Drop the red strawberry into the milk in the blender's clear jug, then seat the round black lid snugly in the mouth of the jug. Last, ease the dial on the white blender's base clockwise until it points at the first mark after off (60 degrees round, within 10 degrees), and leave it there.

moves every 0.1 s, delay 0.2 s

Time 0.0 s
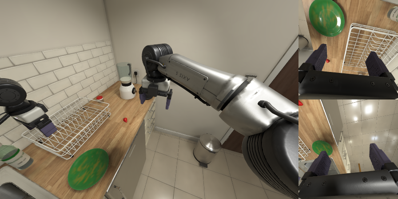C536 R506565332501600500595500470094e551535265 L390587314499600500405499530094e350552243

hold
R500498500 L500498500
R500493500e500493500 L500493500e500493500
R500487500e500486500 L500487500e500486500
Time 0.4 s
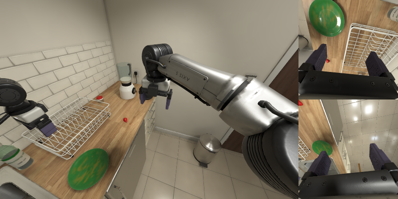C536 R506565332501600500595500470094e551535265 L390587314499600500405499530094e350552243

R500481501e500481500 L500481500e500481500
R500476500e499479500 L500476500e500478500
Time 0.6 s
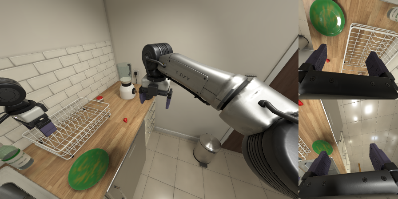C536 R507563332501600500595500468094e550533264 L390585316499600500405499532094e349550246

R500474500e498478500 L500474500e501477500
R500478500e499479500 L500477500e500479500
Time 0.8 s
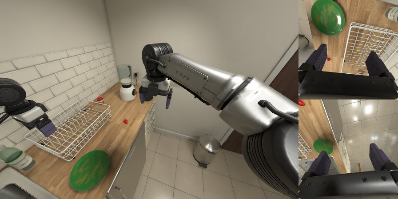C535 R506562332500600500595500467094e549532264 L389584316500600500406499533094e348549247

R500480500e500479500 L500480500e500480500
R500478500e500478500 L500479500e500479500
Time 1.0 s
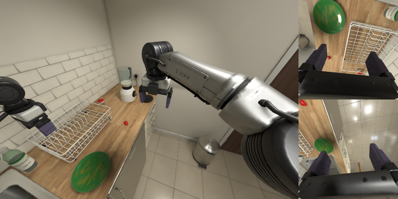C536 R505561332501600500595500468094e548532264 L388583316499600500405499532094e348549246

R500478500e500478500 L500478500e500478500
R500479500e500479500 L500478500e500479500
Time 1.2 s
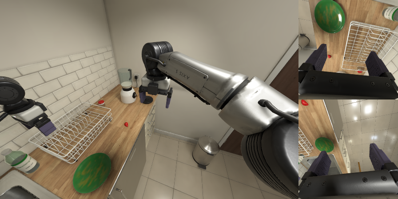C536 R502562333501600500595500469094e546532266 L385583315499600500405499531094e345549245

R500480500e500480500 L500480500e500480500
R500479500e500479500 L500480500e500479500
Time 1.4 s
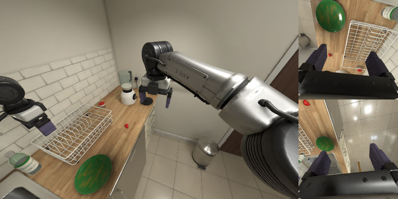C536 R507559332501600500595500468094e550530264 L390581316499600500405499532094e350547246

R500479500e500479500 L500479501e500479500
R500480500e501480500 L500480500e500480500
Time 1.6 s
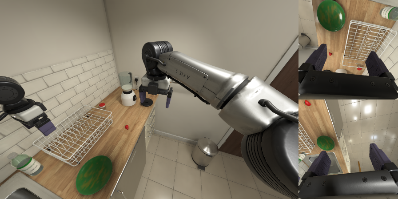C536 R506560332501600500595500468094e549531264 L389582315500600500405499532094e348548245

R500480500e500480500 L500480500e500480500
R500482500e501480500 L500481500e500480500
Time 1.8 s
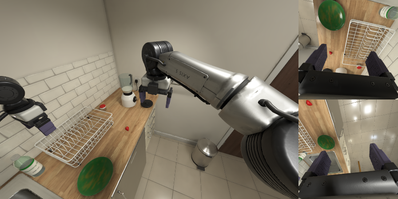C535 R509562330501600501594500467094e551533262 L392584315499600500406499533094e351550246

R500486500e503481501 L500486500e499482500
R501493500e503488501 L500493500e499489500
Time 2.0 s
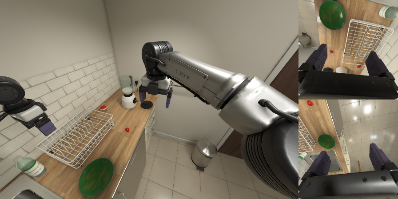C535 R505559332501600501595500468094e548529264 L388580316499600500405499532094e347546246

hold
hold
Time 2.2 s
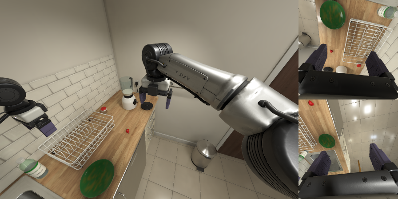C536 R508562331501600501595500468094e551531263 L391584315499600500405499533094e350549245

hold
hold
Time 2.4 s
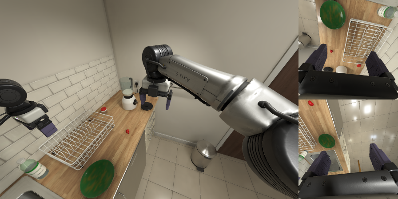C536 R508564330501600500595500468094e551533263 L391586315500600500405499533094e350550245

hold
B503500499
B509500497
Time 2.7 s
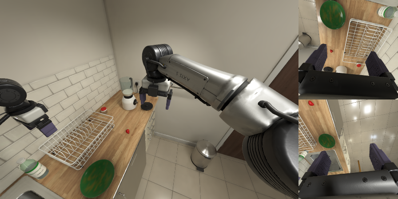C536 R508564330501600500595500468094e551533263 L391585315499600500405499533094e350550245

R500499501 B519500495
B529500492
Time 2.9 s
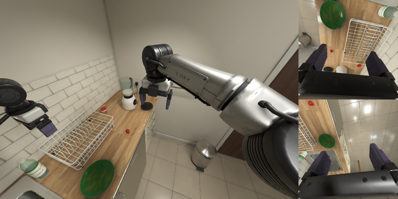C536 R508564331501600500595500467094e552533264 L391585316499600500406499533094e350550247

B538500490
B545500488
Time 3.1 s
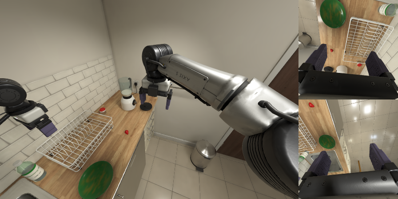C536 R509565335501600500594500466094e552534269 L392587321499600500406499534094e351552255

B552501486
B558502484
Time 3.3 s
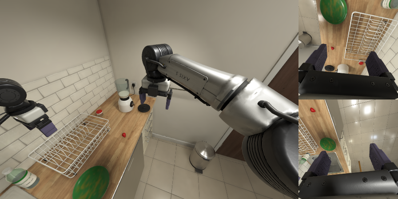C536 R508563334501600500594500467094e553532269 L391584319499600500406499533094e351549253

B563503482
B566503481
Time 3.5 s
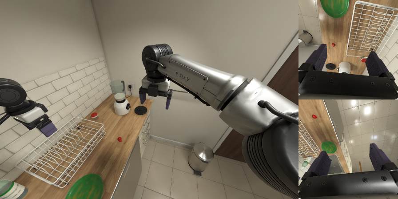C536 R507564337501600500595500467094e551533272 L390586321499600500405499533094e350550256

B568504481
B569506481
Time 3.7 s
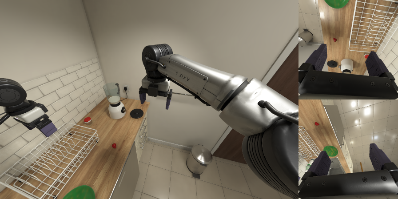C536 R510565339500600501595500468094e556534274 L394586322499600500405499532094e355551257

B568507481
B566507481
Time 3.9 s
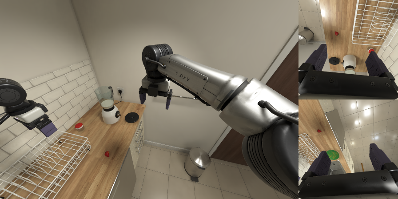C536 R509566337501600500594500466094e553536272 L392588323500600500406499534094e351553259

B563507482
B559508484
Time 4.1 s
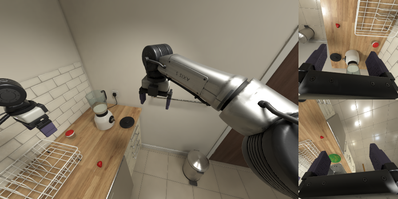C535 R510565340500600501594500467094e554534275 L393586326499600500406499533094e352551261

B553509485
B546508487
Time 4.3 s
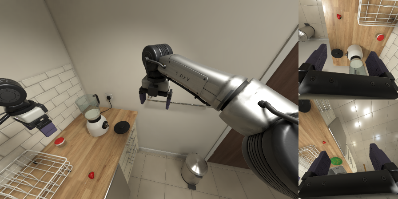C536 R509565337501600500594500467094e552534271 L392586322499600500406499533094e351551256

B539506489
B530505491
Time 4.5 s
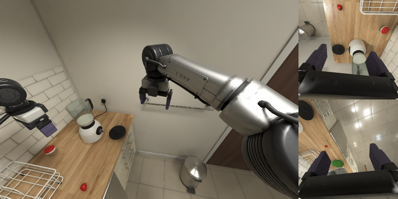C536 R508566338500600501594500467094e552535272 L391588322499600500406499533094e351553255

B521505494
B512503497
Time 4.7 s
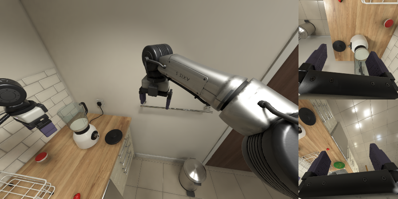C536 R506563334501600500594500466094e548532267 L388585320500600500406499534094e347550252

hold
hold
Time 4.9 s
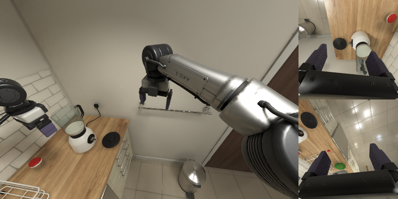C536 R505561333500600500595500469094e549531266 L388583316499600500405499531094e348548246

hold
hold
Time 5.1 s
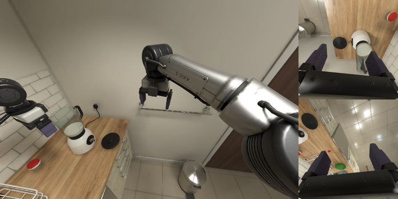C536 R509569332501600500595500468094e552538265 L392590316500600500405500532094e351555246

hold
hold
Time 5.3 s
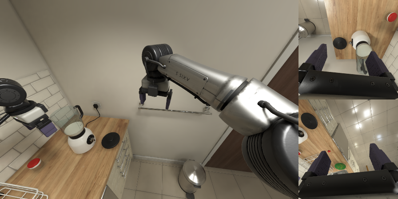C536 R509569332501600500595500468094e552538265 L392590316499600500405499532094e351555247

L501507496500505500462
L502517490500511499500
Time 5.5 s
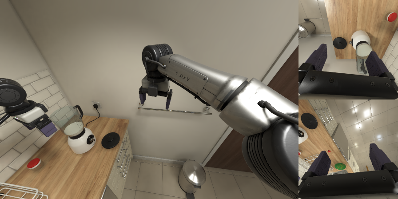C536 R509569332501600500595500468094e552538265 L392590316499600500405499532094e351555247

L502528483501518499500
L502536478501523499500
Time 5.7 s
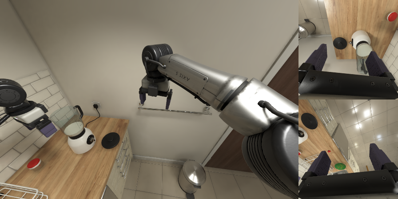C536 R509568332501600501595500468094e552538265 L392592315500600500407500537094e350556245

L503541476501526498500
L504542475500527498500
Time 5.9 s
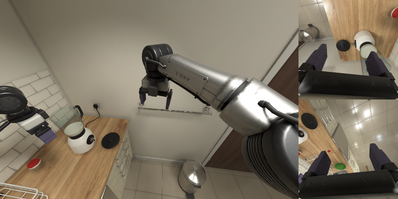C536 R509568332500600500595500468094e552538265 L392599311500600501414500551087e349555240

L503542475500527499500
L503542475501527499500
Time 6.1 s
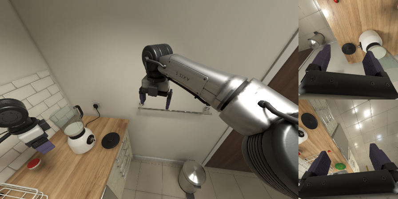C536 R509569332500600500595500468094e552538265 L393608306502600501426501567069e349554236

L504542475501527498500
L504541475501527498500
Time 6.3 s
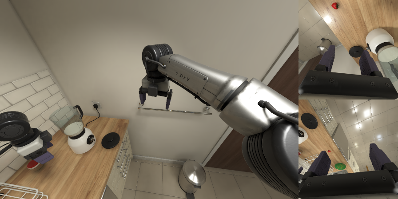C536 R509569332500600500595500468094e552538265 L394618301503600501441501581056e348553233

L503541475501527499500
L503542474501527499500
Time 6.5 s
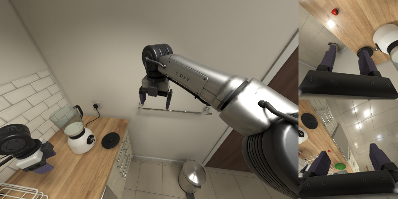C536 R509569332500600500595500468094e552538265 L395627295505600501459501591056e348552232

L503542475500526498500
L503542476500526498500
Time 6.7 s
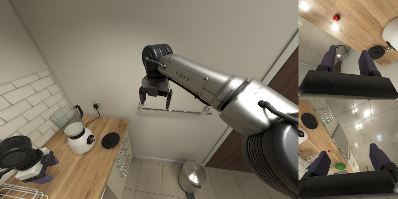C536 R509569332500600500595500468094e552538265 L395636290505600500478501598056e348553232

L504543479501523499500
L504545481501519499500
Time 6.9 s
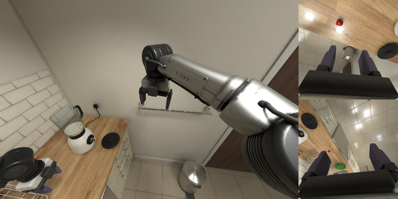C536 R509569332500600500595500468094e552538265 L396645284507600499498501600056e348554234

L504546486500514499500
L503546490500510500500
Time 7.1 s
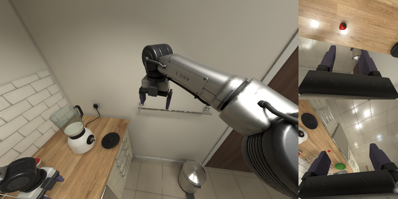C536 R509569332501600500595500468094e552538265 L397655280508600499515500599056e348558238

L504547493500506500500
L503545496
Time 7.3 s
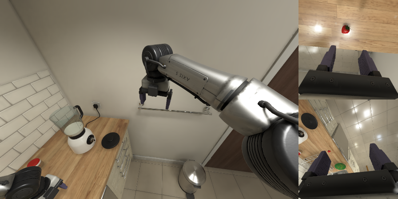C536 R509569332501600500595500468094e552538265 L398665277508600498525500597056e347564243

L502534498
L501521500
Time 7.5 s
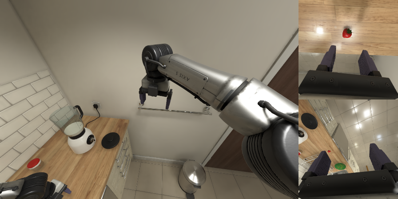C536 R509569332501600500595500468094e552538265 L399676275508600497528500596056e348572247

L501510500
hold
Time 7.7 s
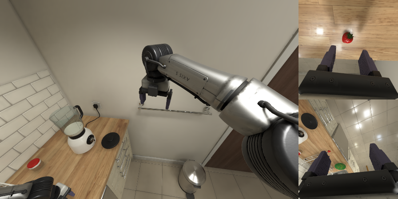C536 R509568332501600500595500468094e552538265 L399682275508600497528500596056e348576249

hold
hold
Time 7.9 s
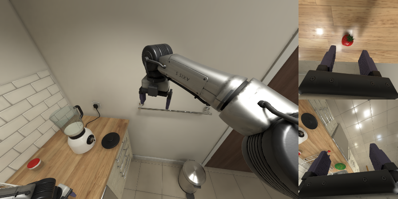C536 R509569332501600500595500468094e552538265 L399684275508600497528500596056e348577249

hold
L499505500501501501496
L499512499501501502500
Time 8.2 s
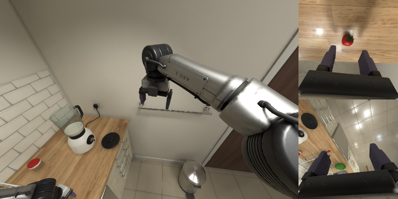C536 R509569332501600500595500468094e552538265 L399684275508600497528500596056e348577249

L499521498501500503500
L498526498501500503500
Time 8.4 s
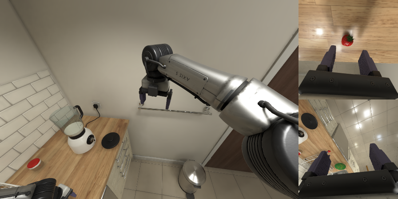C536 R509569332501600500595500468094e552538265 L399685275507600498529500596056e348579250

L498524498500500503496
L499519499
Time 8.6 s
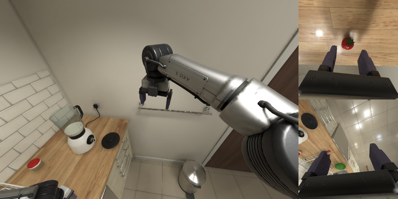C536 R509569332501600500595500468094e552538265 L399690275505600499529500596052e349583252

L500512500
L500507499
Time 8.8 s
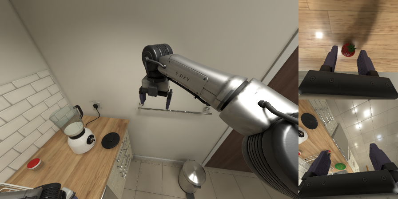C536 R509569332501600500595500468094e552538265 L399695274503600499529500596048e350587253

L500503499
L500501500
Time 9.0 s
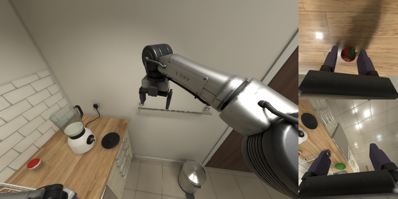C536 R509569332501600500595500468094e552538265 L399697274503600499529500596048e350588253

L500500501501500500497
L500500500501500500496
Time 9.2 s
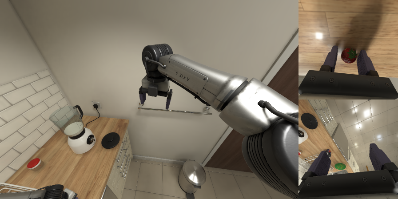C536 R509569332501600500595500468094e552538265 L399698274503600499529500596048e350589253

L500500499500500500500
L500500500499500500496
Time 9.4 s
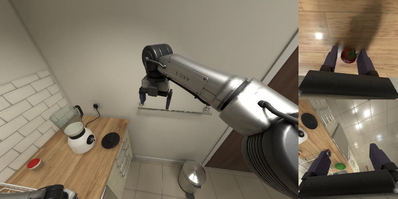C536 R509569332501600500595500468094e552538265 L399698275503600499529500596047e350589253

hold
L500500500500500500496
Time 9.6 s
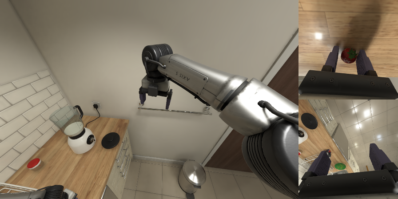C536 R509569332501600500595500468094e552538265 L399698274503600499529500596040e350589253

hold
L500500500500500500496
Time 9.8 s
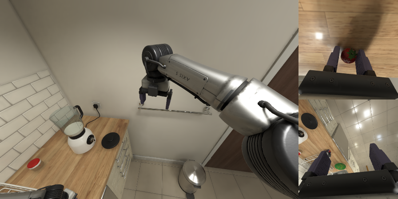C536 R509569332501600500595500468094e552538265 L399698274503600499529500596036e350589253

hold
L500500500500500500496
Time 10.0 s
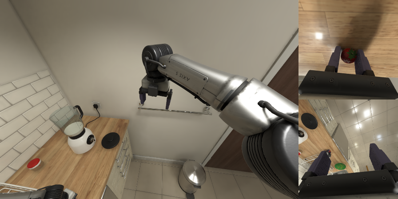C536 R509569332501600500595500468094e552538265 L399698274503600499529500596033e350589253

hold
L500500500500500500496
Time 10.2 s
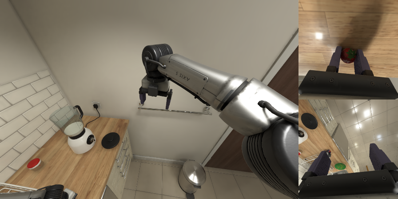C536 R509569332501600500595500468094e552538265 L399698274503600499529500596032e350589253

hold
L500500500500500500496
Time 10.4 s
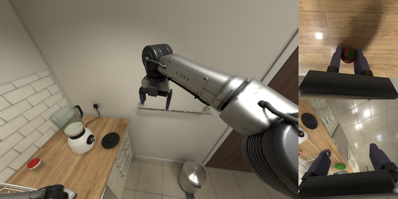C536 R509569332501600500595500468094e552538265 L399698274503600499529500596031e350589253

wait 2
L499490500
L499479500
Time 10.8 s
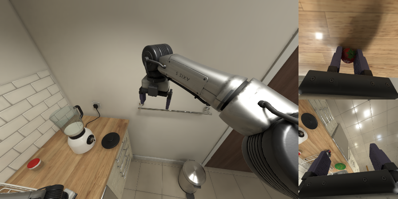C536 R509569332501600500595500468094e552538265 L399698274503600499529500596030e350589253

L498464502500499500500
L498454505500498500500
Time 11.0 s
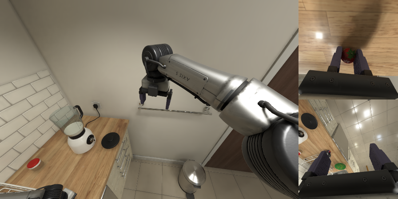C536 R509569332501600500595500468094e552538265 L398694274503600499529500596030e349585252

L496448510500495500500e495461481
L494447517500491500500e497464480
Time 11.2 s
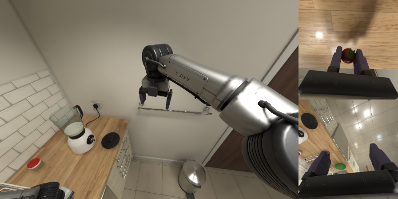C536 R509569332501600500595500468094e552538265 L398684275503600499527500596030e348577249

L492448524500486500500e498470480
L491448530500483500500
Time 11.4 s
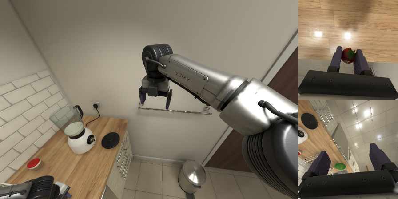C536 R509569332500600500595500468094e552538265 L397672278503600499521500598030e347569245

L491449534500481500500
L490449535499480500500
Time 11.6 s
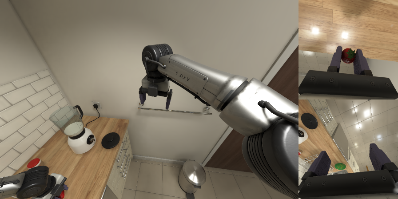C536 R509569332500600500595500468094e552538265 L395661285503600500509500600030e347564241

L490448535499480500500
L490448534500481500500
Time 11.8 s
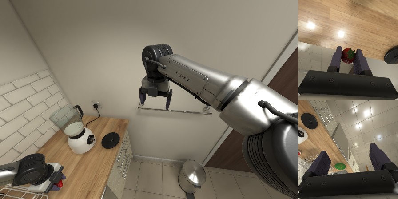C536 R509569332501600500595500468094e552538265 L393650292502600500494500600030e347561239

L490448535500481500500
L490448535500480500500
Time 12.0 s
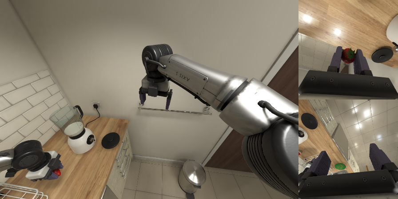C536 R509569332501600500595500468094e552538265 L390639299502600500480500598030e347560237

L490448535500480501500
L490450535499480501500e500519517
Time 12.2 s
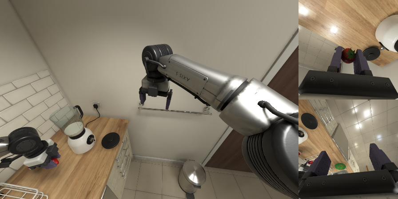C536 R509569332501600500595500468094e552538265 L388627307502600500465500594030e347560238

L489453537499480500500e502526525
L488457539500481500500e505532532
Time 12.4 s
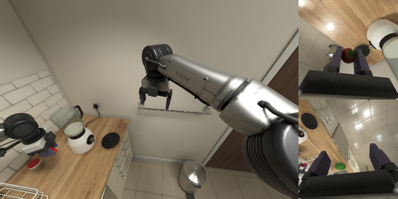C536 R509569332501600500595500468094e552538265 L386616314501600500452501588030e347564242

L486466541500481501500
L485476543500480501500
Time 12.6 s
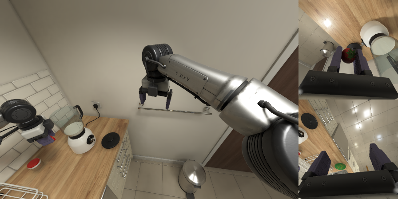C536 R509568332501600500595500468094e552538265 L383607322502600500440501580030e348570248

L485488543500481501500
L485495542500483501500e524525544
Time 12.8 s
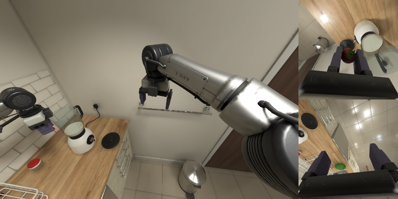C536 R509568332501600501595500468094e552538265 L380601331501600500429501570030e352580258

L485502542499485501500e524511538
L484509545500485501500e524503535
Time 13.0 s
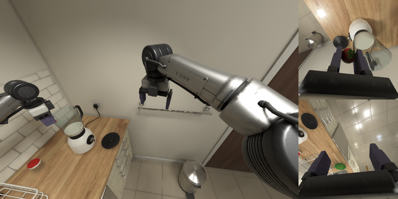C536 R509569332501600500595500468094e552538265 L377600340501600500421501561030e357587268

L486517543500487501500e523502529
L488521535501491501500
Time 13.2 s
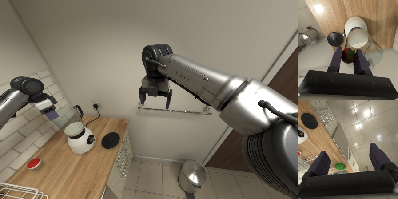C536 R509569332501600501595500468094e552538265 L373601349501600500414501552030e362587275

L491520524501495502500
L495516514
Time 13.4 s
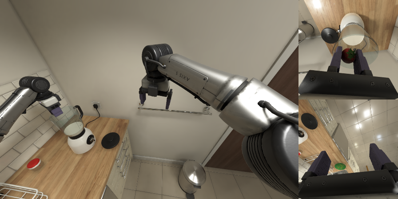C536 R509568332501600501595500468094e552538265 L370605357501600500411501546030e366588281

L498509508
L500504503500500500500
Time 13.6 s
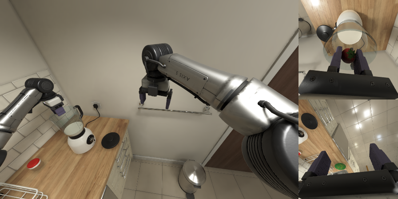C536 R509568332501600500595500468094e552538265 L369608360500600500410500544030e368588283

hold
hold
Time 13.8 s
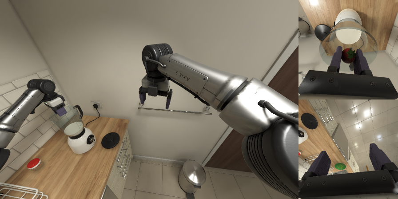C536 R509568332501600500595500468094e552538265 L369609361500600500410500544030e369589283

hold
L500500500500500500512
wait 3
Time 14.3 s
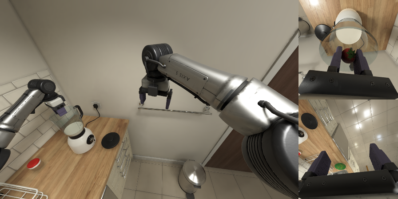C536 R509568332501600500595500468094e552538265 L369609361500600500410500544030e369589283

hold
hold
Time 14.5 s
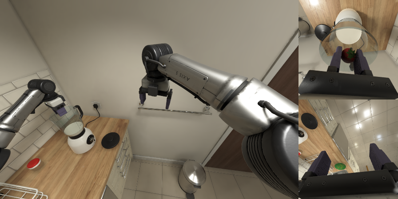C536 R509568332501600500595500468094e552538265 L369609361500600500410500544040e369589283

L503497501500500500526
L509490502
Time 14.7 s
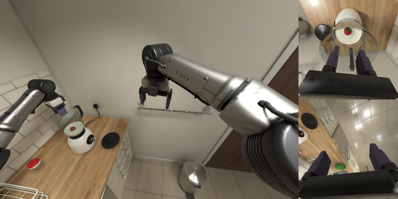C536 R509568332501600500595500468094e552538265 L369609361500600500410500544042e369589283

L521484504500501500500
L536482506500504500500e510491511
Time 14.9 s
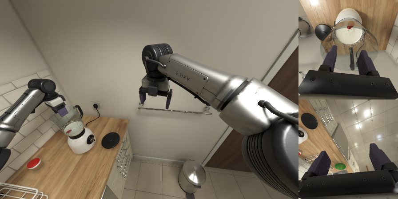C536 R509568332501600500595500468094e552538265 L371608361500600500410500544060e370588284

L550485508500506500500e512487513
L557492510500508500500e515488515
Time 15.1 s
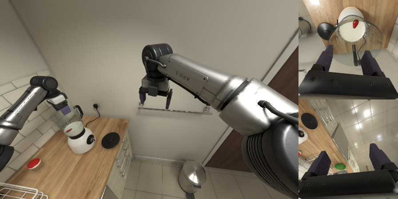C536 R509568332501600500595500468094e552537265 L378604363500600500411500546068e372587287

L558501511499509500500e520495517
L555508510500509499500e519498516
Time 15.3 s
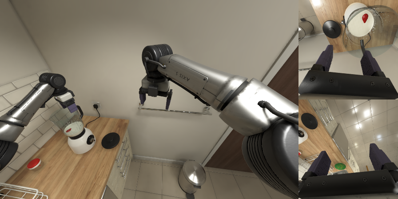C536 R505570329501600500595500468094e549539261 L387603361500600500414499551068e372586286

L548516509500509499500e517500514
L540525507500509500500
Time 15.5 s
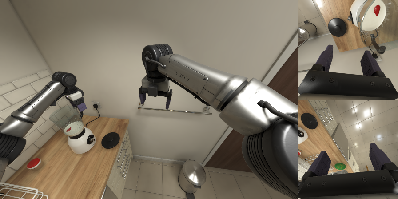C536 R509568332501600500595500468094e552537265 L403603367500600500418500557068e380584293

L533535505500510500500
L524544504500510500500
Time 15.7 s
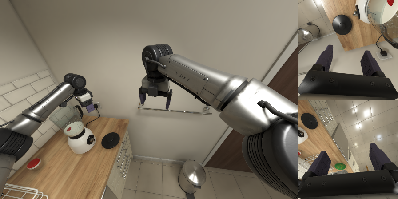C536 R509569332501600500595500468094e552538265 L412609369500600500422500563068e383585296

L516552503500509499500
L511558502500509499500
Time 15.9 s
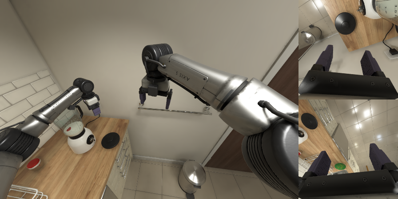C536 R509568332501600500595500468094e552538265 L417618370499600500427500568068e385589297

L508563501500509500500
L507563500500509500500
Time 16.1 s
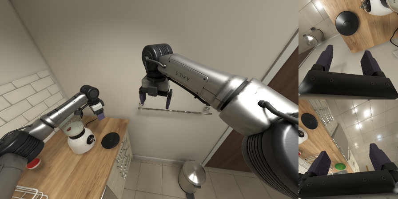C536 R509568332501600500595500468094e552538265 L420630370500600500432500573068e386594297

L505562500501508500500
L504561501501506500500
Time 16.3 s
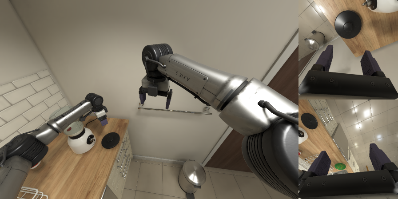C536 R509568332501600500595500468094e552538265 L421644370500600499437500578068e387600296

L504558501500504500500
L503554500500503500500
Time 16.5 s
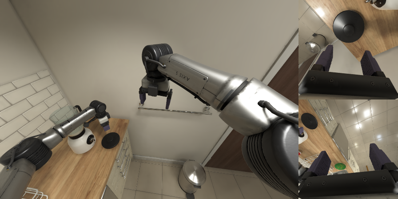C536 R509568332501600500595500468094e552538265 L422658370500600500441500581068e389605296

L501544500
L500530500
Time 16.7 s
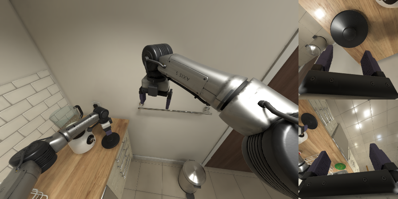C536 R509568332501600500595500468094e552538265 L423670370500600499443500582068e392610296

L499516500
L499506500
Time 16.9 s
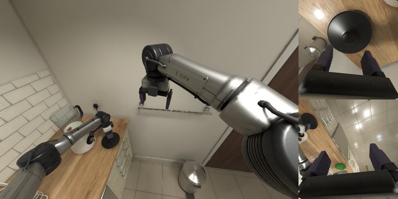C536 R509568332501600500595500468094e552538265 L423677370500600500443500582068e394613296

hold
hold
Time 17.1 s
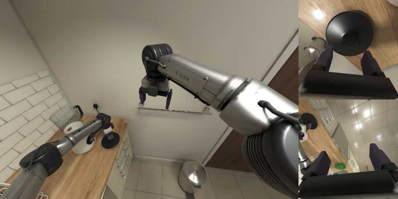C536 R509568332501600500595500468094e552538265 L423679370500600500443500582068e395614296

hold
hold
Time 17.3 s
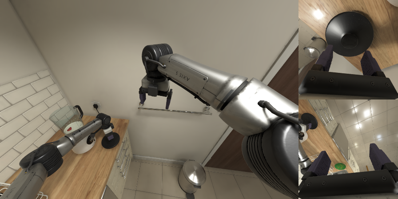C536 R509568332501600500595500468094e552538265 L423678370500600500443500582068e395614296

L499505500500500500495
L498512500
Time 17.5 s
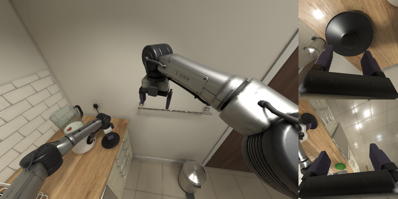C536 R509568332501600500595500468094e552538265 L423678370500600500443500582068e395614296

L498521500
L497525500
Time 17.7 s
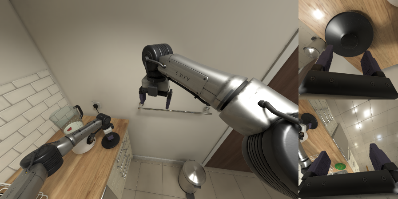C536 R509568332501600500595500468094e552538265 L422681370500600500443500582068e395615296

L498523500
L498518500
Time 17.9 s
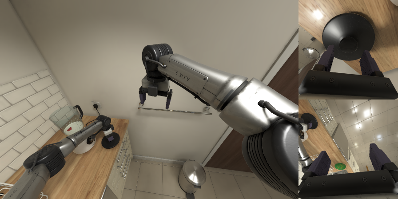C536 R509568332501600500595500468094e552538265 L422686370500600500443500582063e398617296

L500512500
L500507500
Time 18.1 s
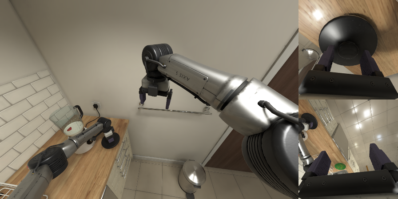C536 R509568332501600500595500468094e552538265 L421690370500600500443500582063e399619296

L500503500
L500501500
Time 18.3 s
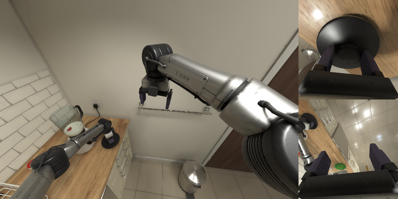C536 R509568332501600500595500468094e552538265 L422692370500600500443500582063e400620296

L500500500500500500460
L500500500500500500460
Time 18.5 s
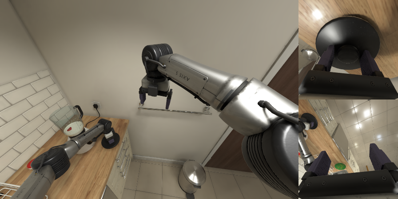C536 R509568332501600500595500468094e552538265 L422692370500600500443500582063e400620296

L500500500500500500460
hold
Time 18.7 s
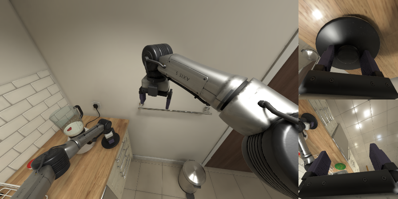C536 R509568332501600500595500468094e552538265 L421692370500600500443500582063e400620296

hold
hold
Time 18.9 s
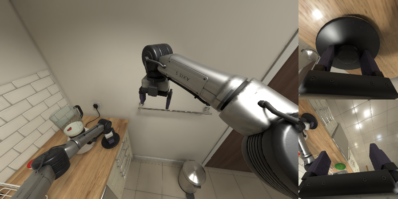C536 R509568332501600500595500468094e552538265 L422692370500600500443500582063e400620296

L500500500500500500460
L500500500500500500460
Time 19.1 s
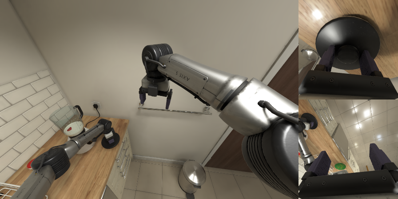C536 R509568332501600500595500468094e552538265 L421692370500600500443500582052e400620296

L500500500500500500490
L500500500500500500490
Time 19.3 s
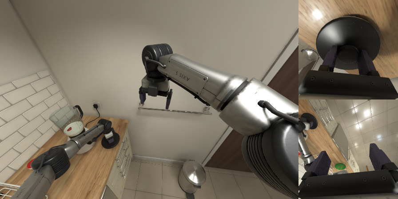C536 R509568332501600500595500468094e552538265 L421692370500600500443500582051e400620296

L500500500500500500490
hold
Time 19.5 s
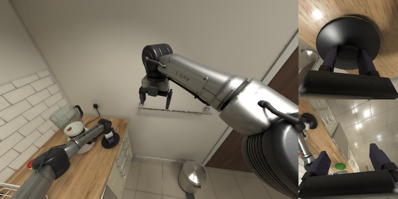C536 R509568332501600500595500468094e552538265 L421692370500600500443500582051e400620296

hold
hold
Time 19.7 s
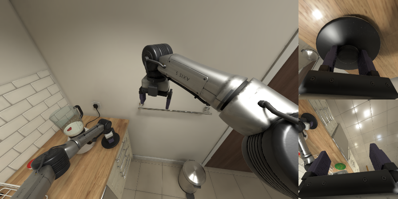C536 R509568332501600500595500468094e552538265 L421692370500600500443500582051e400620296

hold
L500492500
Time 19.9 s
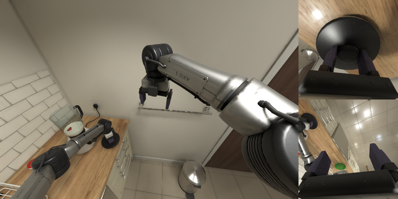C536 R509568332501600500595500468094e552538265 L421692370500600500443500582051e400620296

L500482500
L499467501500501500500e485483500
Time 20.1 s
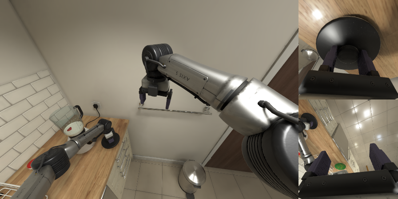C536 R509568332501600500595500468094e552538265 L422691370500600500443500582051e400620296

L499455500500502500500e481478500
L498446500500503500500e480476499
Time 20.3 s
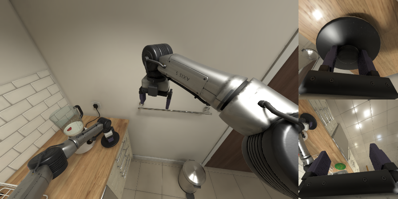C536 R509568332501600500595500468094e552538265 L422685370500600500444500583051e397617296

L497442500500504499500e482476499
L497439500500505499500e484474500
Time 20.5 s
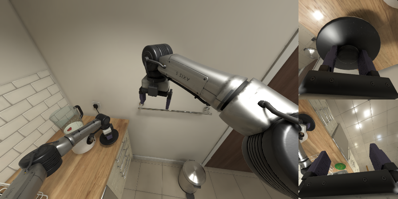C536 R509569332500600500595500468094e552538265 L421674370500600500445499584051e392612295

L496437500499505500500
L497437500499505500500
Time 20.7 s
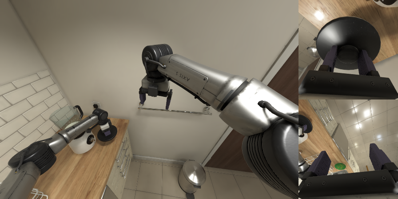C536 R509569332500600500595500468094e552538265 L420661370500600501448499586051e388606295

L497437500500505500500
L497437500500506500500
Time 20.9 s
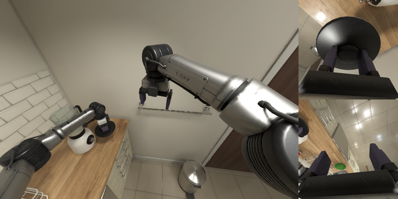C536 R509569332501600500595500468094e552538265 L420647370500600500452500587051e386601296

L496437500500506500500
L497437500500506500500
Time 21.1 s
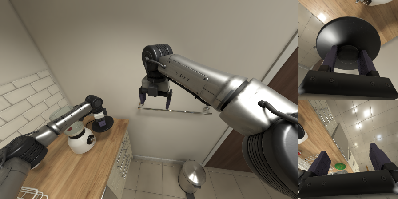C536 R509569332500600500595500468094e552538265 L419633370500600500455500589051e385596296

L496438499499505500500
L494441499499505500500e503471504
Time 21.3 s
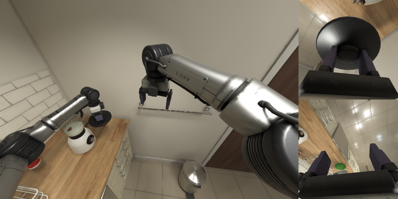C536 R509569332501600500595500468094e552538265 L418620370500600501459499591051e385591297

L490447499500505500500e499467502
L482457498500505500500e495468496
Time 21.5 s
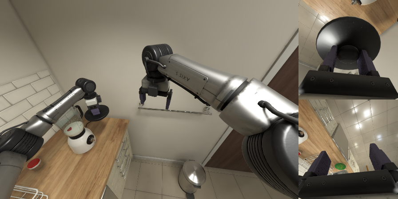C536 R509569332501600501595500468094e552538265 L417607370500600500463500593051e386585298

L474468497500505500500e491475493
L464480496500505500500
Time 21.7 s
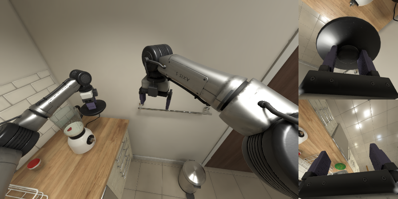C536 R505570329501600501595500468094e549539261 L410598366500600500467500594051e382579294

L456488495500505500500
L450497494500505500500
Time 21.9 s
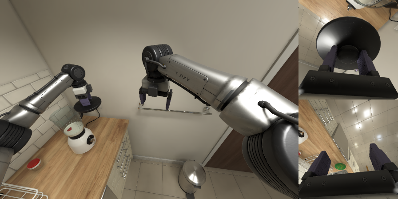C536 R509569332501600500595500468094e552538265 L406592368500600500470500595051e383574295

L448503493500505500500
L448506493500504500500
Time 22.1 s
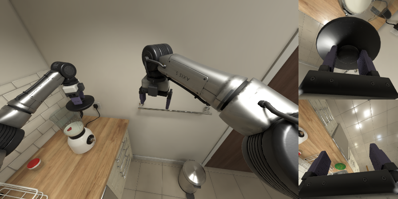C536 R509568332500600501595500468094e552538265 L395591367500600500474500597051e379574293

L451508494501504501500
L460513495501503501500
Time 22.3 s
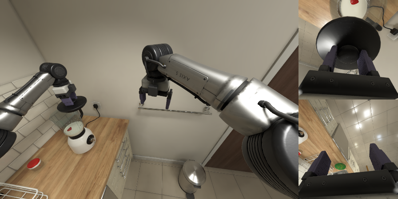C536 R509568332500600500595500468094e552538265 L384592366501600500477501597051e375574290

L470516496500502500500
L482514498500501500500
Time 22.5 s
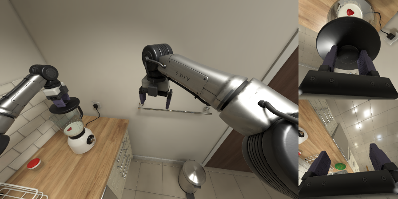C536 R509568332500600500595500468094e552538265 L375595364500600500480500598051e372575287

L491510499
L497505500
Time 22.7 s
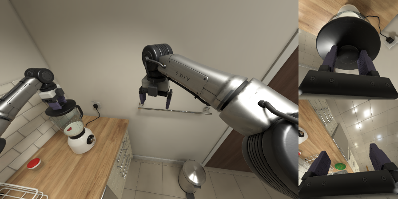C536 R509568332500600500595500468094e552538265 L370598364500600500481500598051e371576286

L499501500
hold
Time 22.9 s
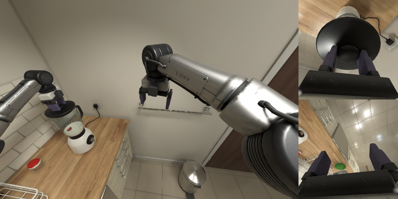C536 R509568332501600500595500468094e552538265 L369600364500600500481500598051e371577285

L500500500
hold
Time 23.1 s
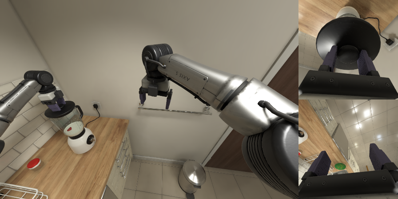C536 R509568332501600500595500468094e552538265 L369600364500600500481500598051e371577285

L501504500
L501509500
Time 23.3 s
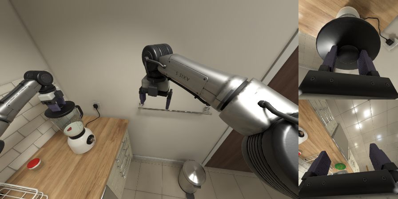C536 R509568332501600500595500468094e552538265 L369600364500600500481500598051e371577285

L501513500
L500513500
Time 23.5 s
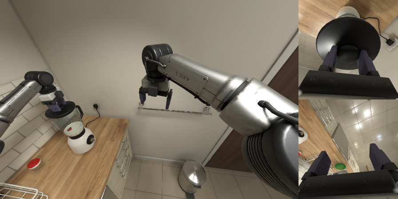C536 R509568332501600500595500468094e552538265 L370602364500600500481500598051e370578285

L500512500
L500511500
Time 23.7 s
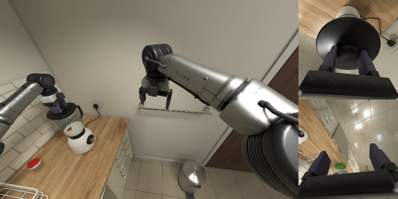C536 R509568332501600500595500468094e552538265 L370605364500600500481500598051e370579285

L500508500
L500506500
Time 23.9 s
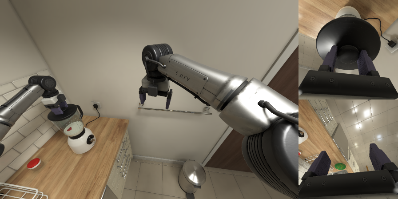C536 R509568332501600500595500468094e552538265 L370607364500600500481500598051e369580284

L500507499
hold
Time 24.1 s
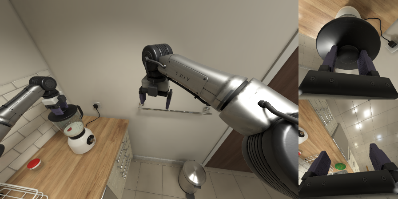C536 R509568332500600501595500468094e552538265 L370607364500600500481500598051e369580284

hold
L500503499
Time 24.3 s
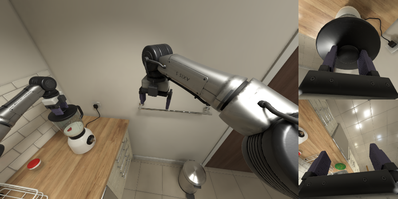C536 R509569333500600501595500468094e552538265 L370607364500600500481500598051e369580284

L500501499500500500510
L500500500500500500509
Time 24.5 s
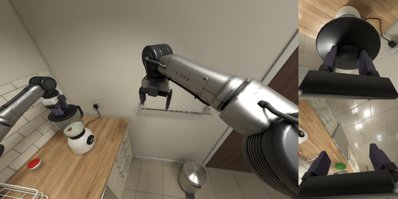C536 R509569332500600501595500468094e552538265 L370607364500600500481500598051e369580284

hold
hold
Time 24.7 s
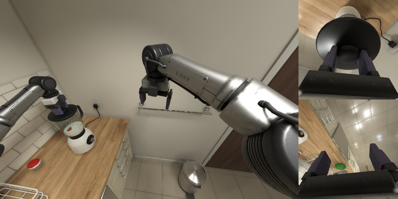C536 R509568332501600500595500468094e552538265 L370607364500600500481500598051e369580284

hold
hold
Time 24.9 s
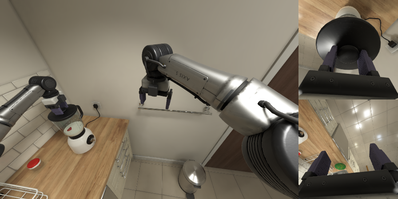C536 R509568332501600500595500468094e552538265 L370607364500600500481500598051e369580284

hold
hold
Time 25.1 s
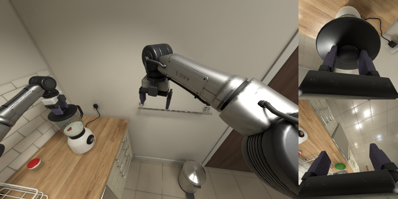C536 R509568332501600500595500468094e552538265 L370607364500600500481500598051e369580284

hold
hold
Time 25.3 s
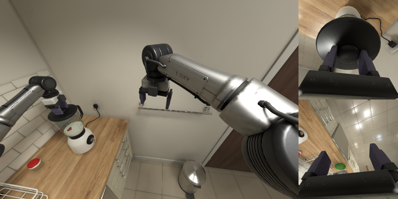C536 R509568332501600500595500468094e552538265 L370607364500600500481500598059e369580284

L500499500
L500493500
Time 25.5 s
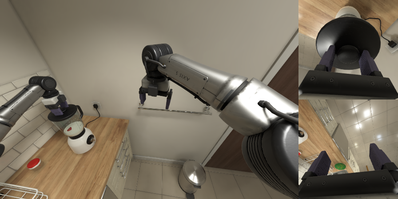C536 R509568332501600500595500468094e552538265 L370607364500600500481500598060e369580284

L503485499500500501463
L514481498500501506500e502492502
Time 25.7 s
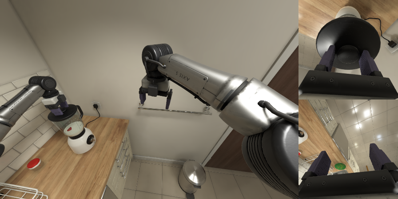C536 R509568332501600500595500468094e552538265 L370606364500600500481500598060e370579285

L528481496500502511500e503492504
L543488494499503517500e506496505
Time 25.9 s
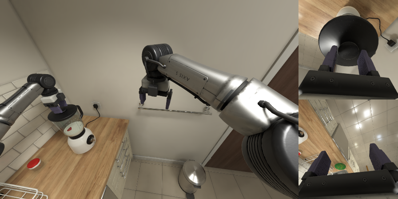C536 R509568332500600500595500468094e552538265 L372601363497600500481499598042e370578285

L552497493499504521500e511498511
L553506493499505523500e515498514
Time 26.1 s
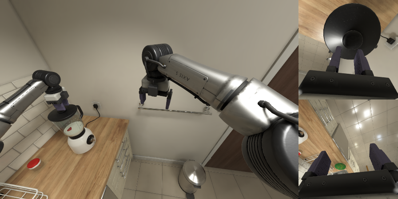C536 R509569332500600500595500468094e552538265 L381598362484599500483497599024e371577286

L549513493499505524500e518495516
L542521494498504524500e521492517
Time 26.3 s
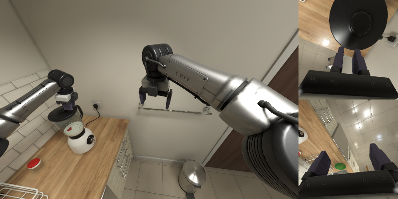C536 R509568332501600500595500468094e552537265 L393599361468595501488495599023e374576289

L536528495499504523500e523490518
L528538496499504523500e524492517
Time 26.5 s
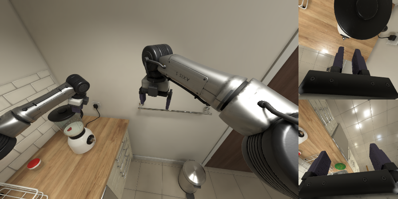C536 R509569332501600500595500468094e552538265 L402604359451587501492494600023e378575292

L521545497499504523500e528496519
L514552498499504524500e530506519
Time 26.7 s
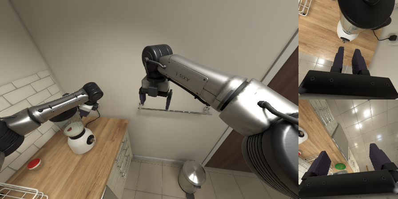C536 R505570329501600500595500468094e549539261 L405613355436577503496493600023e380574293

L510557499499505524500
L509560499499505523500
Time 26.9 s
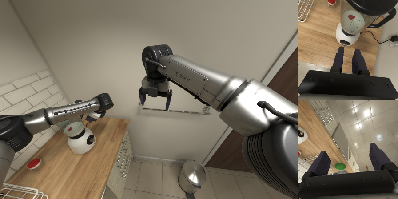C536 R505570329501600500595500468094e549539262 L408624355423564504500494600023e387575297

L509559499499504523500
L507557499499504522500
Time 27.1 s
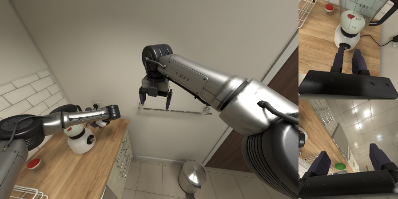C536 R509569332501600500595500468094e552538265 L414635358413550507505495600023e398580304

L504555500499504519500e538539509
L497551501499504515500e533538505
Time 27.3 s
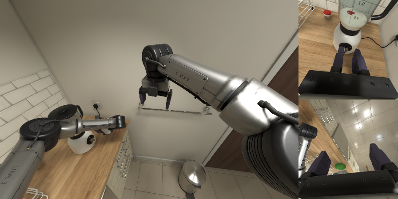C536 R509569332501600500595500468094e552538265 L415648358406534509508497600023e407589308

L491547501500503512500e526536500
L484541502500502508500
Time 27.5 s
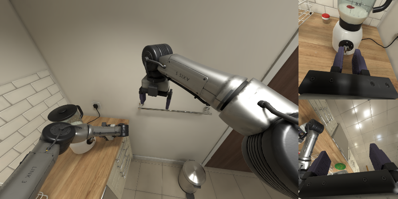C536 R509569332501600500595500468094e552538265 L415659358403522511511499599023e414597309

L481535503500501505500
L482524503
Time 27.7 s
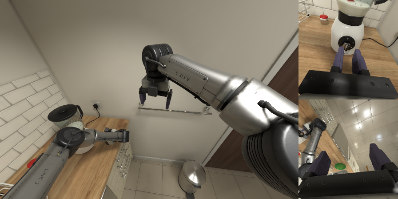C536 R509569332501600500595500468094e552538265 L412669358402516513513500599023e418605308

L487515502
L493506501
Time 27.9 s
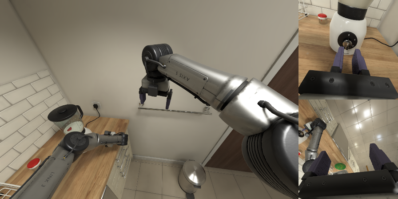C536 R509568332501600500595500468094e552538265 L408674359402513513513500599023e420610307

hold
hold
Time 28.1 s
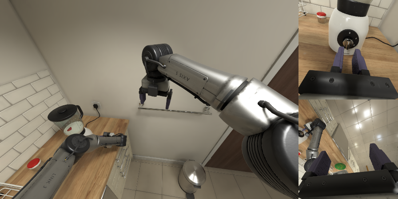C536 R509568332501600500595500468094e552538265 L406676359402513513513500599023e419611306

hold
L493502501
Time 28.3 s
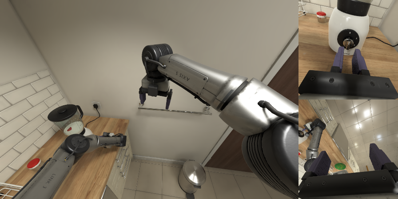C536 R509568332501600500595500468094e552538265 L406676359402514513513500599023e419611306

L485504502
L477505503
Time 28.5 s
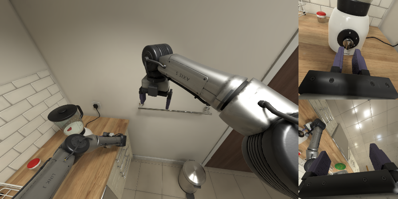C536 R509568332501600500595500468094e552538265 L405676359402514513513500599023e419611306

L475506504
L480504502
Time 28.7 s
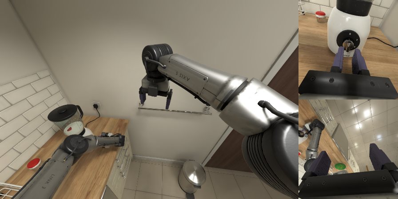C536 R509568332501600500595500468094e552538265 L401677360402514513513500599023e417612305

L489502501
L496500501
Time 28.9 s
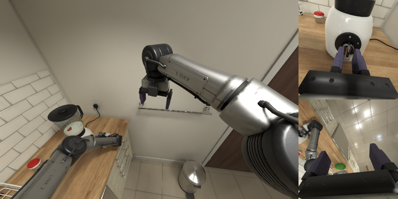C536 R509569332500600500595500468094e552538265 L396678360402514513513500599023e415613305

hold
L500500500500500500477
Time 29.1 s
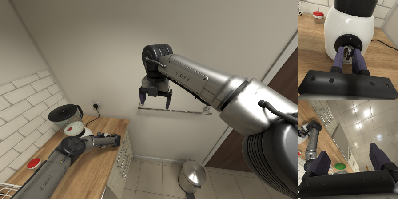C536 R509568332501600500595500468094e552538265 L395679360402514513513500599023e415613305

hold
hold
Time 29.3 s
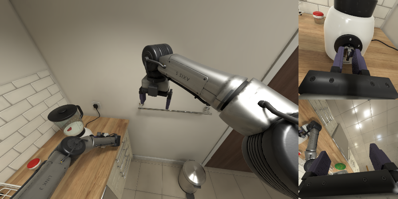C536 R509568332501600500595500468094e552538265 L395679360402514513513500599023e415613305

hold
hold
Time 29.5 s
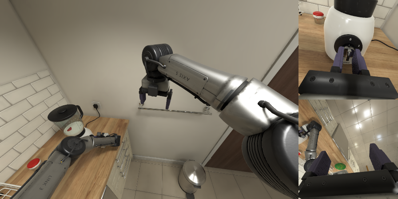C536 R509568332501600500595500468094e552538265 L395679360402514513513500599021e415613305

hold
hold
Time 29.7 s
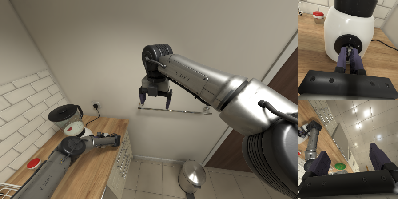C536 R509568332501600500595500468094e552538265 L395679360402514513513500599009e415613305

hold
hold
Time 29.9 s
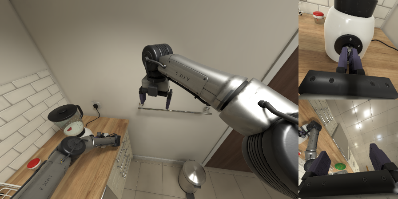C536 R509568332501600500595500468094e552538265 L395679360402514513513500599009e415613305

L500500500497500500500
L500500500493500501500
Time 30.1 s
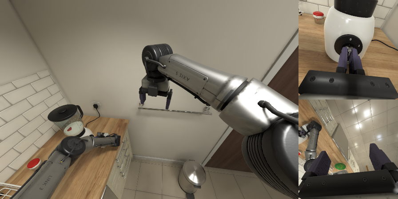C536 R509568332501600500595500468094e552538265 L395679360402514513513500599009e415613305

L500500500488501501500
L500500500484501502500
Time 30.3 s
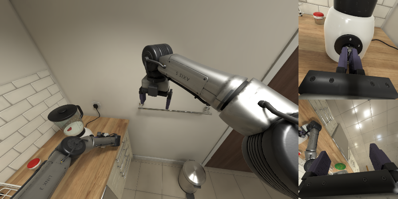C536 R509568332501600500595500468094e552538265 L395679360402514512513505599009e415613305

L500500501482501502500
L500500501482501502500
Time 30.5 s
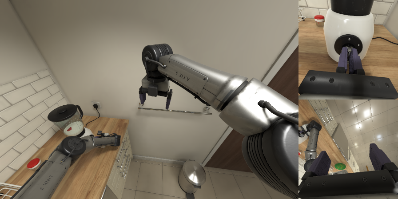C536 R509568332501600500595500468094e552538265 L395679360402514511514517598009e416613305

L500500501482501502500
L500500501483501502500
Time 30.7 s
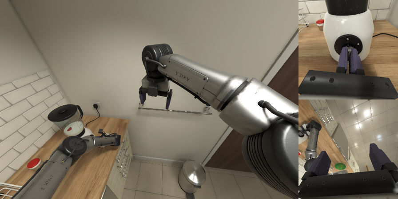C536 R509569332501600500595500468094e552538265 L395679360401513510514530594009e416613305

L500500501483501502500
L500500501482501502500
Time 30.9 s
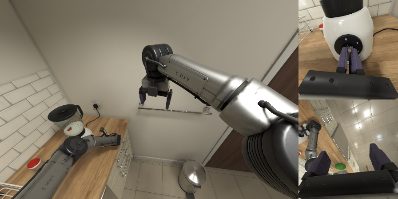C536 R509569332501600500595500468094e552538265 L395679360401513509514543589009e417613305

L500500501482502502500
L500500501482502502500
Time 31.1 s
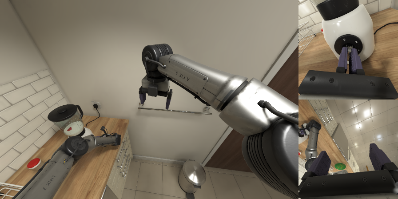C536 R509569332501600500595500468094e552538265 L395679360401513508514554583009e418613305

L500500501482501502500
L500501501482501502500e502505498
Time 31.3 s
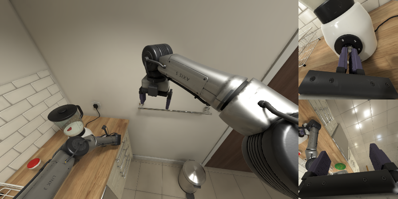C536 R509569332501600500595500468094e552538265 L395678360401512507514565574009e419613305

L500501501483502502500
L500501501484502502500
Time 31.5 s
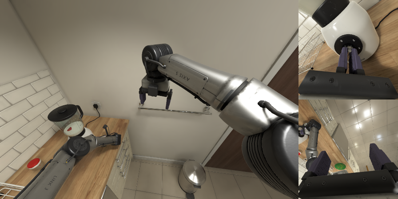C536 R509569332501600500595500468094e552538265 L395678360401511506513575565009e419614305

L500501501488501501500
L500501501492501501500
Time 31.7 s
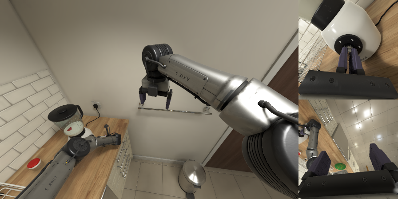C536 R509569332501600500595500468094e552538265 L395678360401510506512583555009e420615305

hold
hold
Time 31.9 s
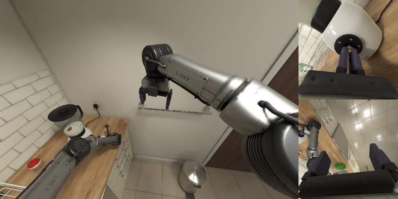C536 R509569332501600500595500468094e552538265 L395678360401510506511586550009e420615305

hold
hold
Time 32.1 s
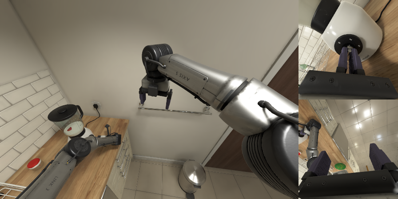C536 R509569332501600500595500468094e552538265 L395678360401510506511587549009e420615305

hold
L500501501500501500515
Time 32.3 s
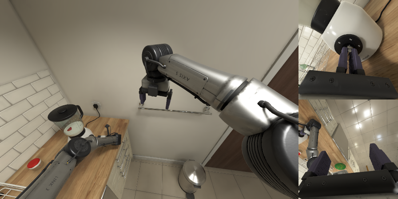C536 R509569332501600500595500468094e552538265 L395678360401510506511587549009e420615305

hold
hold
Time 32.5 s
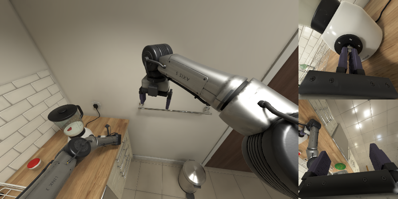C536 R509569332501600500595500468094e552538265 L395678360401510506511587549009e420615305

hold
L500500500
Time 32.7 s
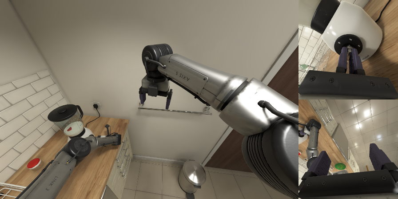C536 R509568332501600500595500468094e552538265 L395679360401510506512587549018e420615305

L500500500
L502500500500500500531
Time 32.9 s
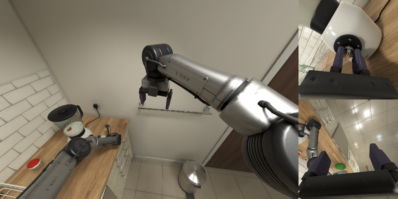C536 R509568332501600500595500468094e552538265 L395679360401510506512587549024e420615305

L508499500
L517496499
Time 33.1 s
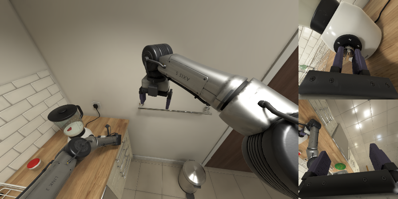C536 R509568332501600500595500468094e552538265 L395679360401510506512587549032e420615305

L526490498
L531483498
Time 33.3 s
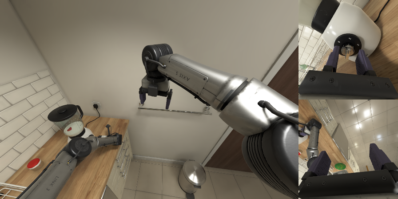C536 R509568332501600500595500468094e552538265 L398678360401510506512587549050e421615305

L533473499
L528471499
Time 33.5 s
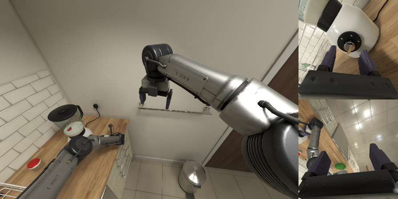C536 R509568332501600500595500468094e552538265 L405674360401510507512587549055e423612306

L519477499
L511486499
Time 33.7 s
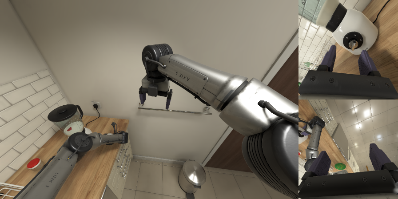C536 R509568332501600500595500468094e552538265 L412668360401510507512586549055e423607308

L505493499
hold
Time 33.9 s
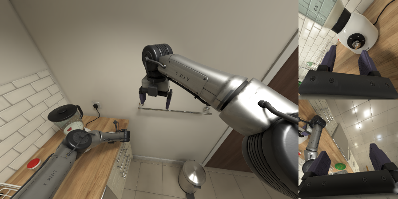C536 R509569332501600500595500468094e552538265 L414665359401510507512586549055e423605309

hold
hold
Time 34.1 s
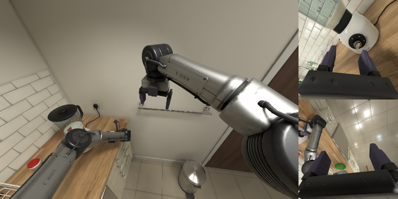C536 R509568332501600500595500468094e552538265 L415664359401510507512587549055e423604309

hold
hold
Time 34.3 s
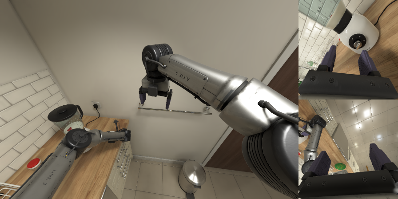C536 R509568332501600500595500468094e552538265 L415664359401510506512587549055e423604309

hold
hold
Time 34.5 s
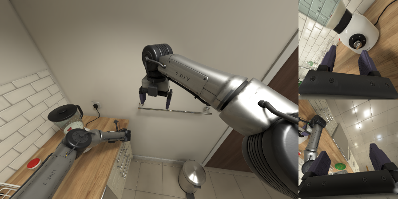C536 R509568332501600500595500468094e552538265 L415664359401510506512587549055e423604309

hold
hold
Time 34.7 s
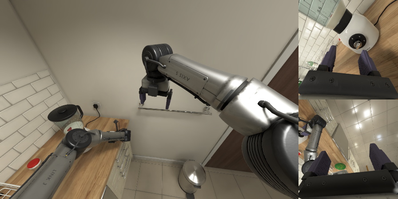C536 R509568332501600500595500468094e552538265 L415664359401510506512587549055e423605309

hold
hold
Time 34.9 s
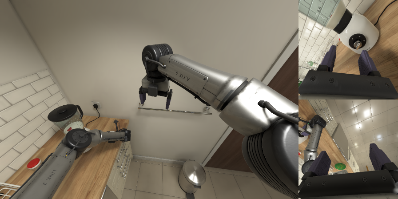C536 R509568332501600500595500468094e552538265 L415664359401510506512587549055e423605309

hold
hold
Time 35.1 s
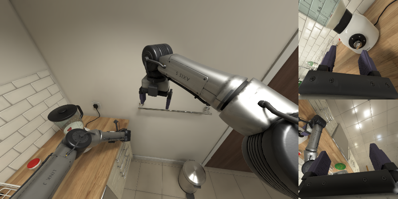C536 R509568332501600500595500468094e552538265 L415664359401510506512587549055e423605309

hold
hold
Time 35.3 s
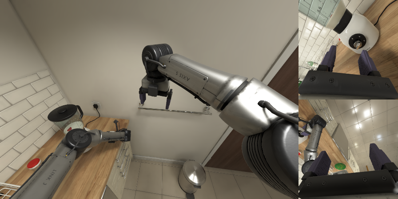C536 R509568332501600500595500468094e552538265 L415664359401510506512587549055e423605309

hold
hold
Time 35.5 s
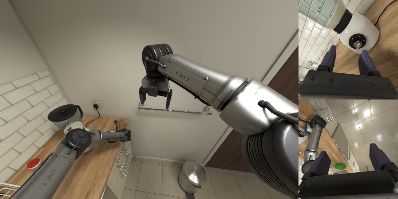C536 R509568332501600500595500468094e552538265 L415664359401510506512587549055e423605309

hold
hold
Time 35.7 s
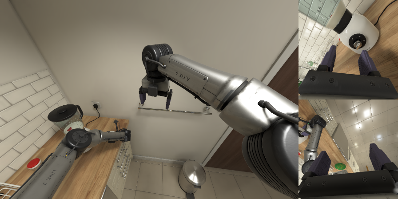C536 R509568332501600500595500468094e552538265 L415664359401510506512587549055e423605309

hold
hold
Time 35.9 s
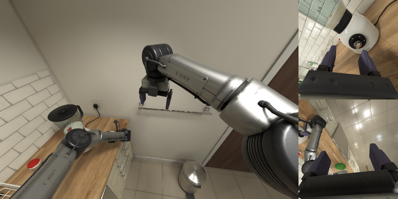C536 R509568332501600500595500468094e552538265 L415664359401510506512587549055e423605309

hold
hold
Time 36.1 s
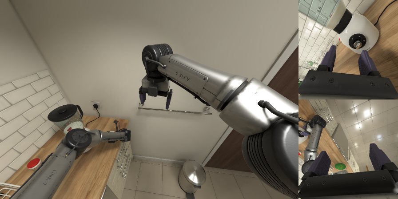C536 R509568332501600500595500468094e552538265 L415664359401510506512587549055e423605309

hold
hold
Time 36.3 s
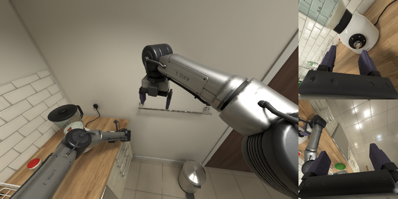C536 R509568332501600500595500468094e552538265 L415664359401510506512587549055e423605309

hold
hold
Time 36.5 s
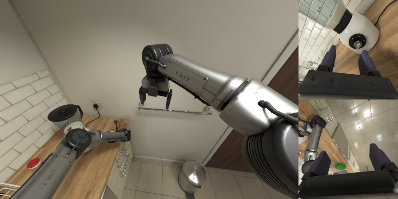C536 R509568332501600500595500468094e552538265 L415664359401510506512587549055e423605309

done
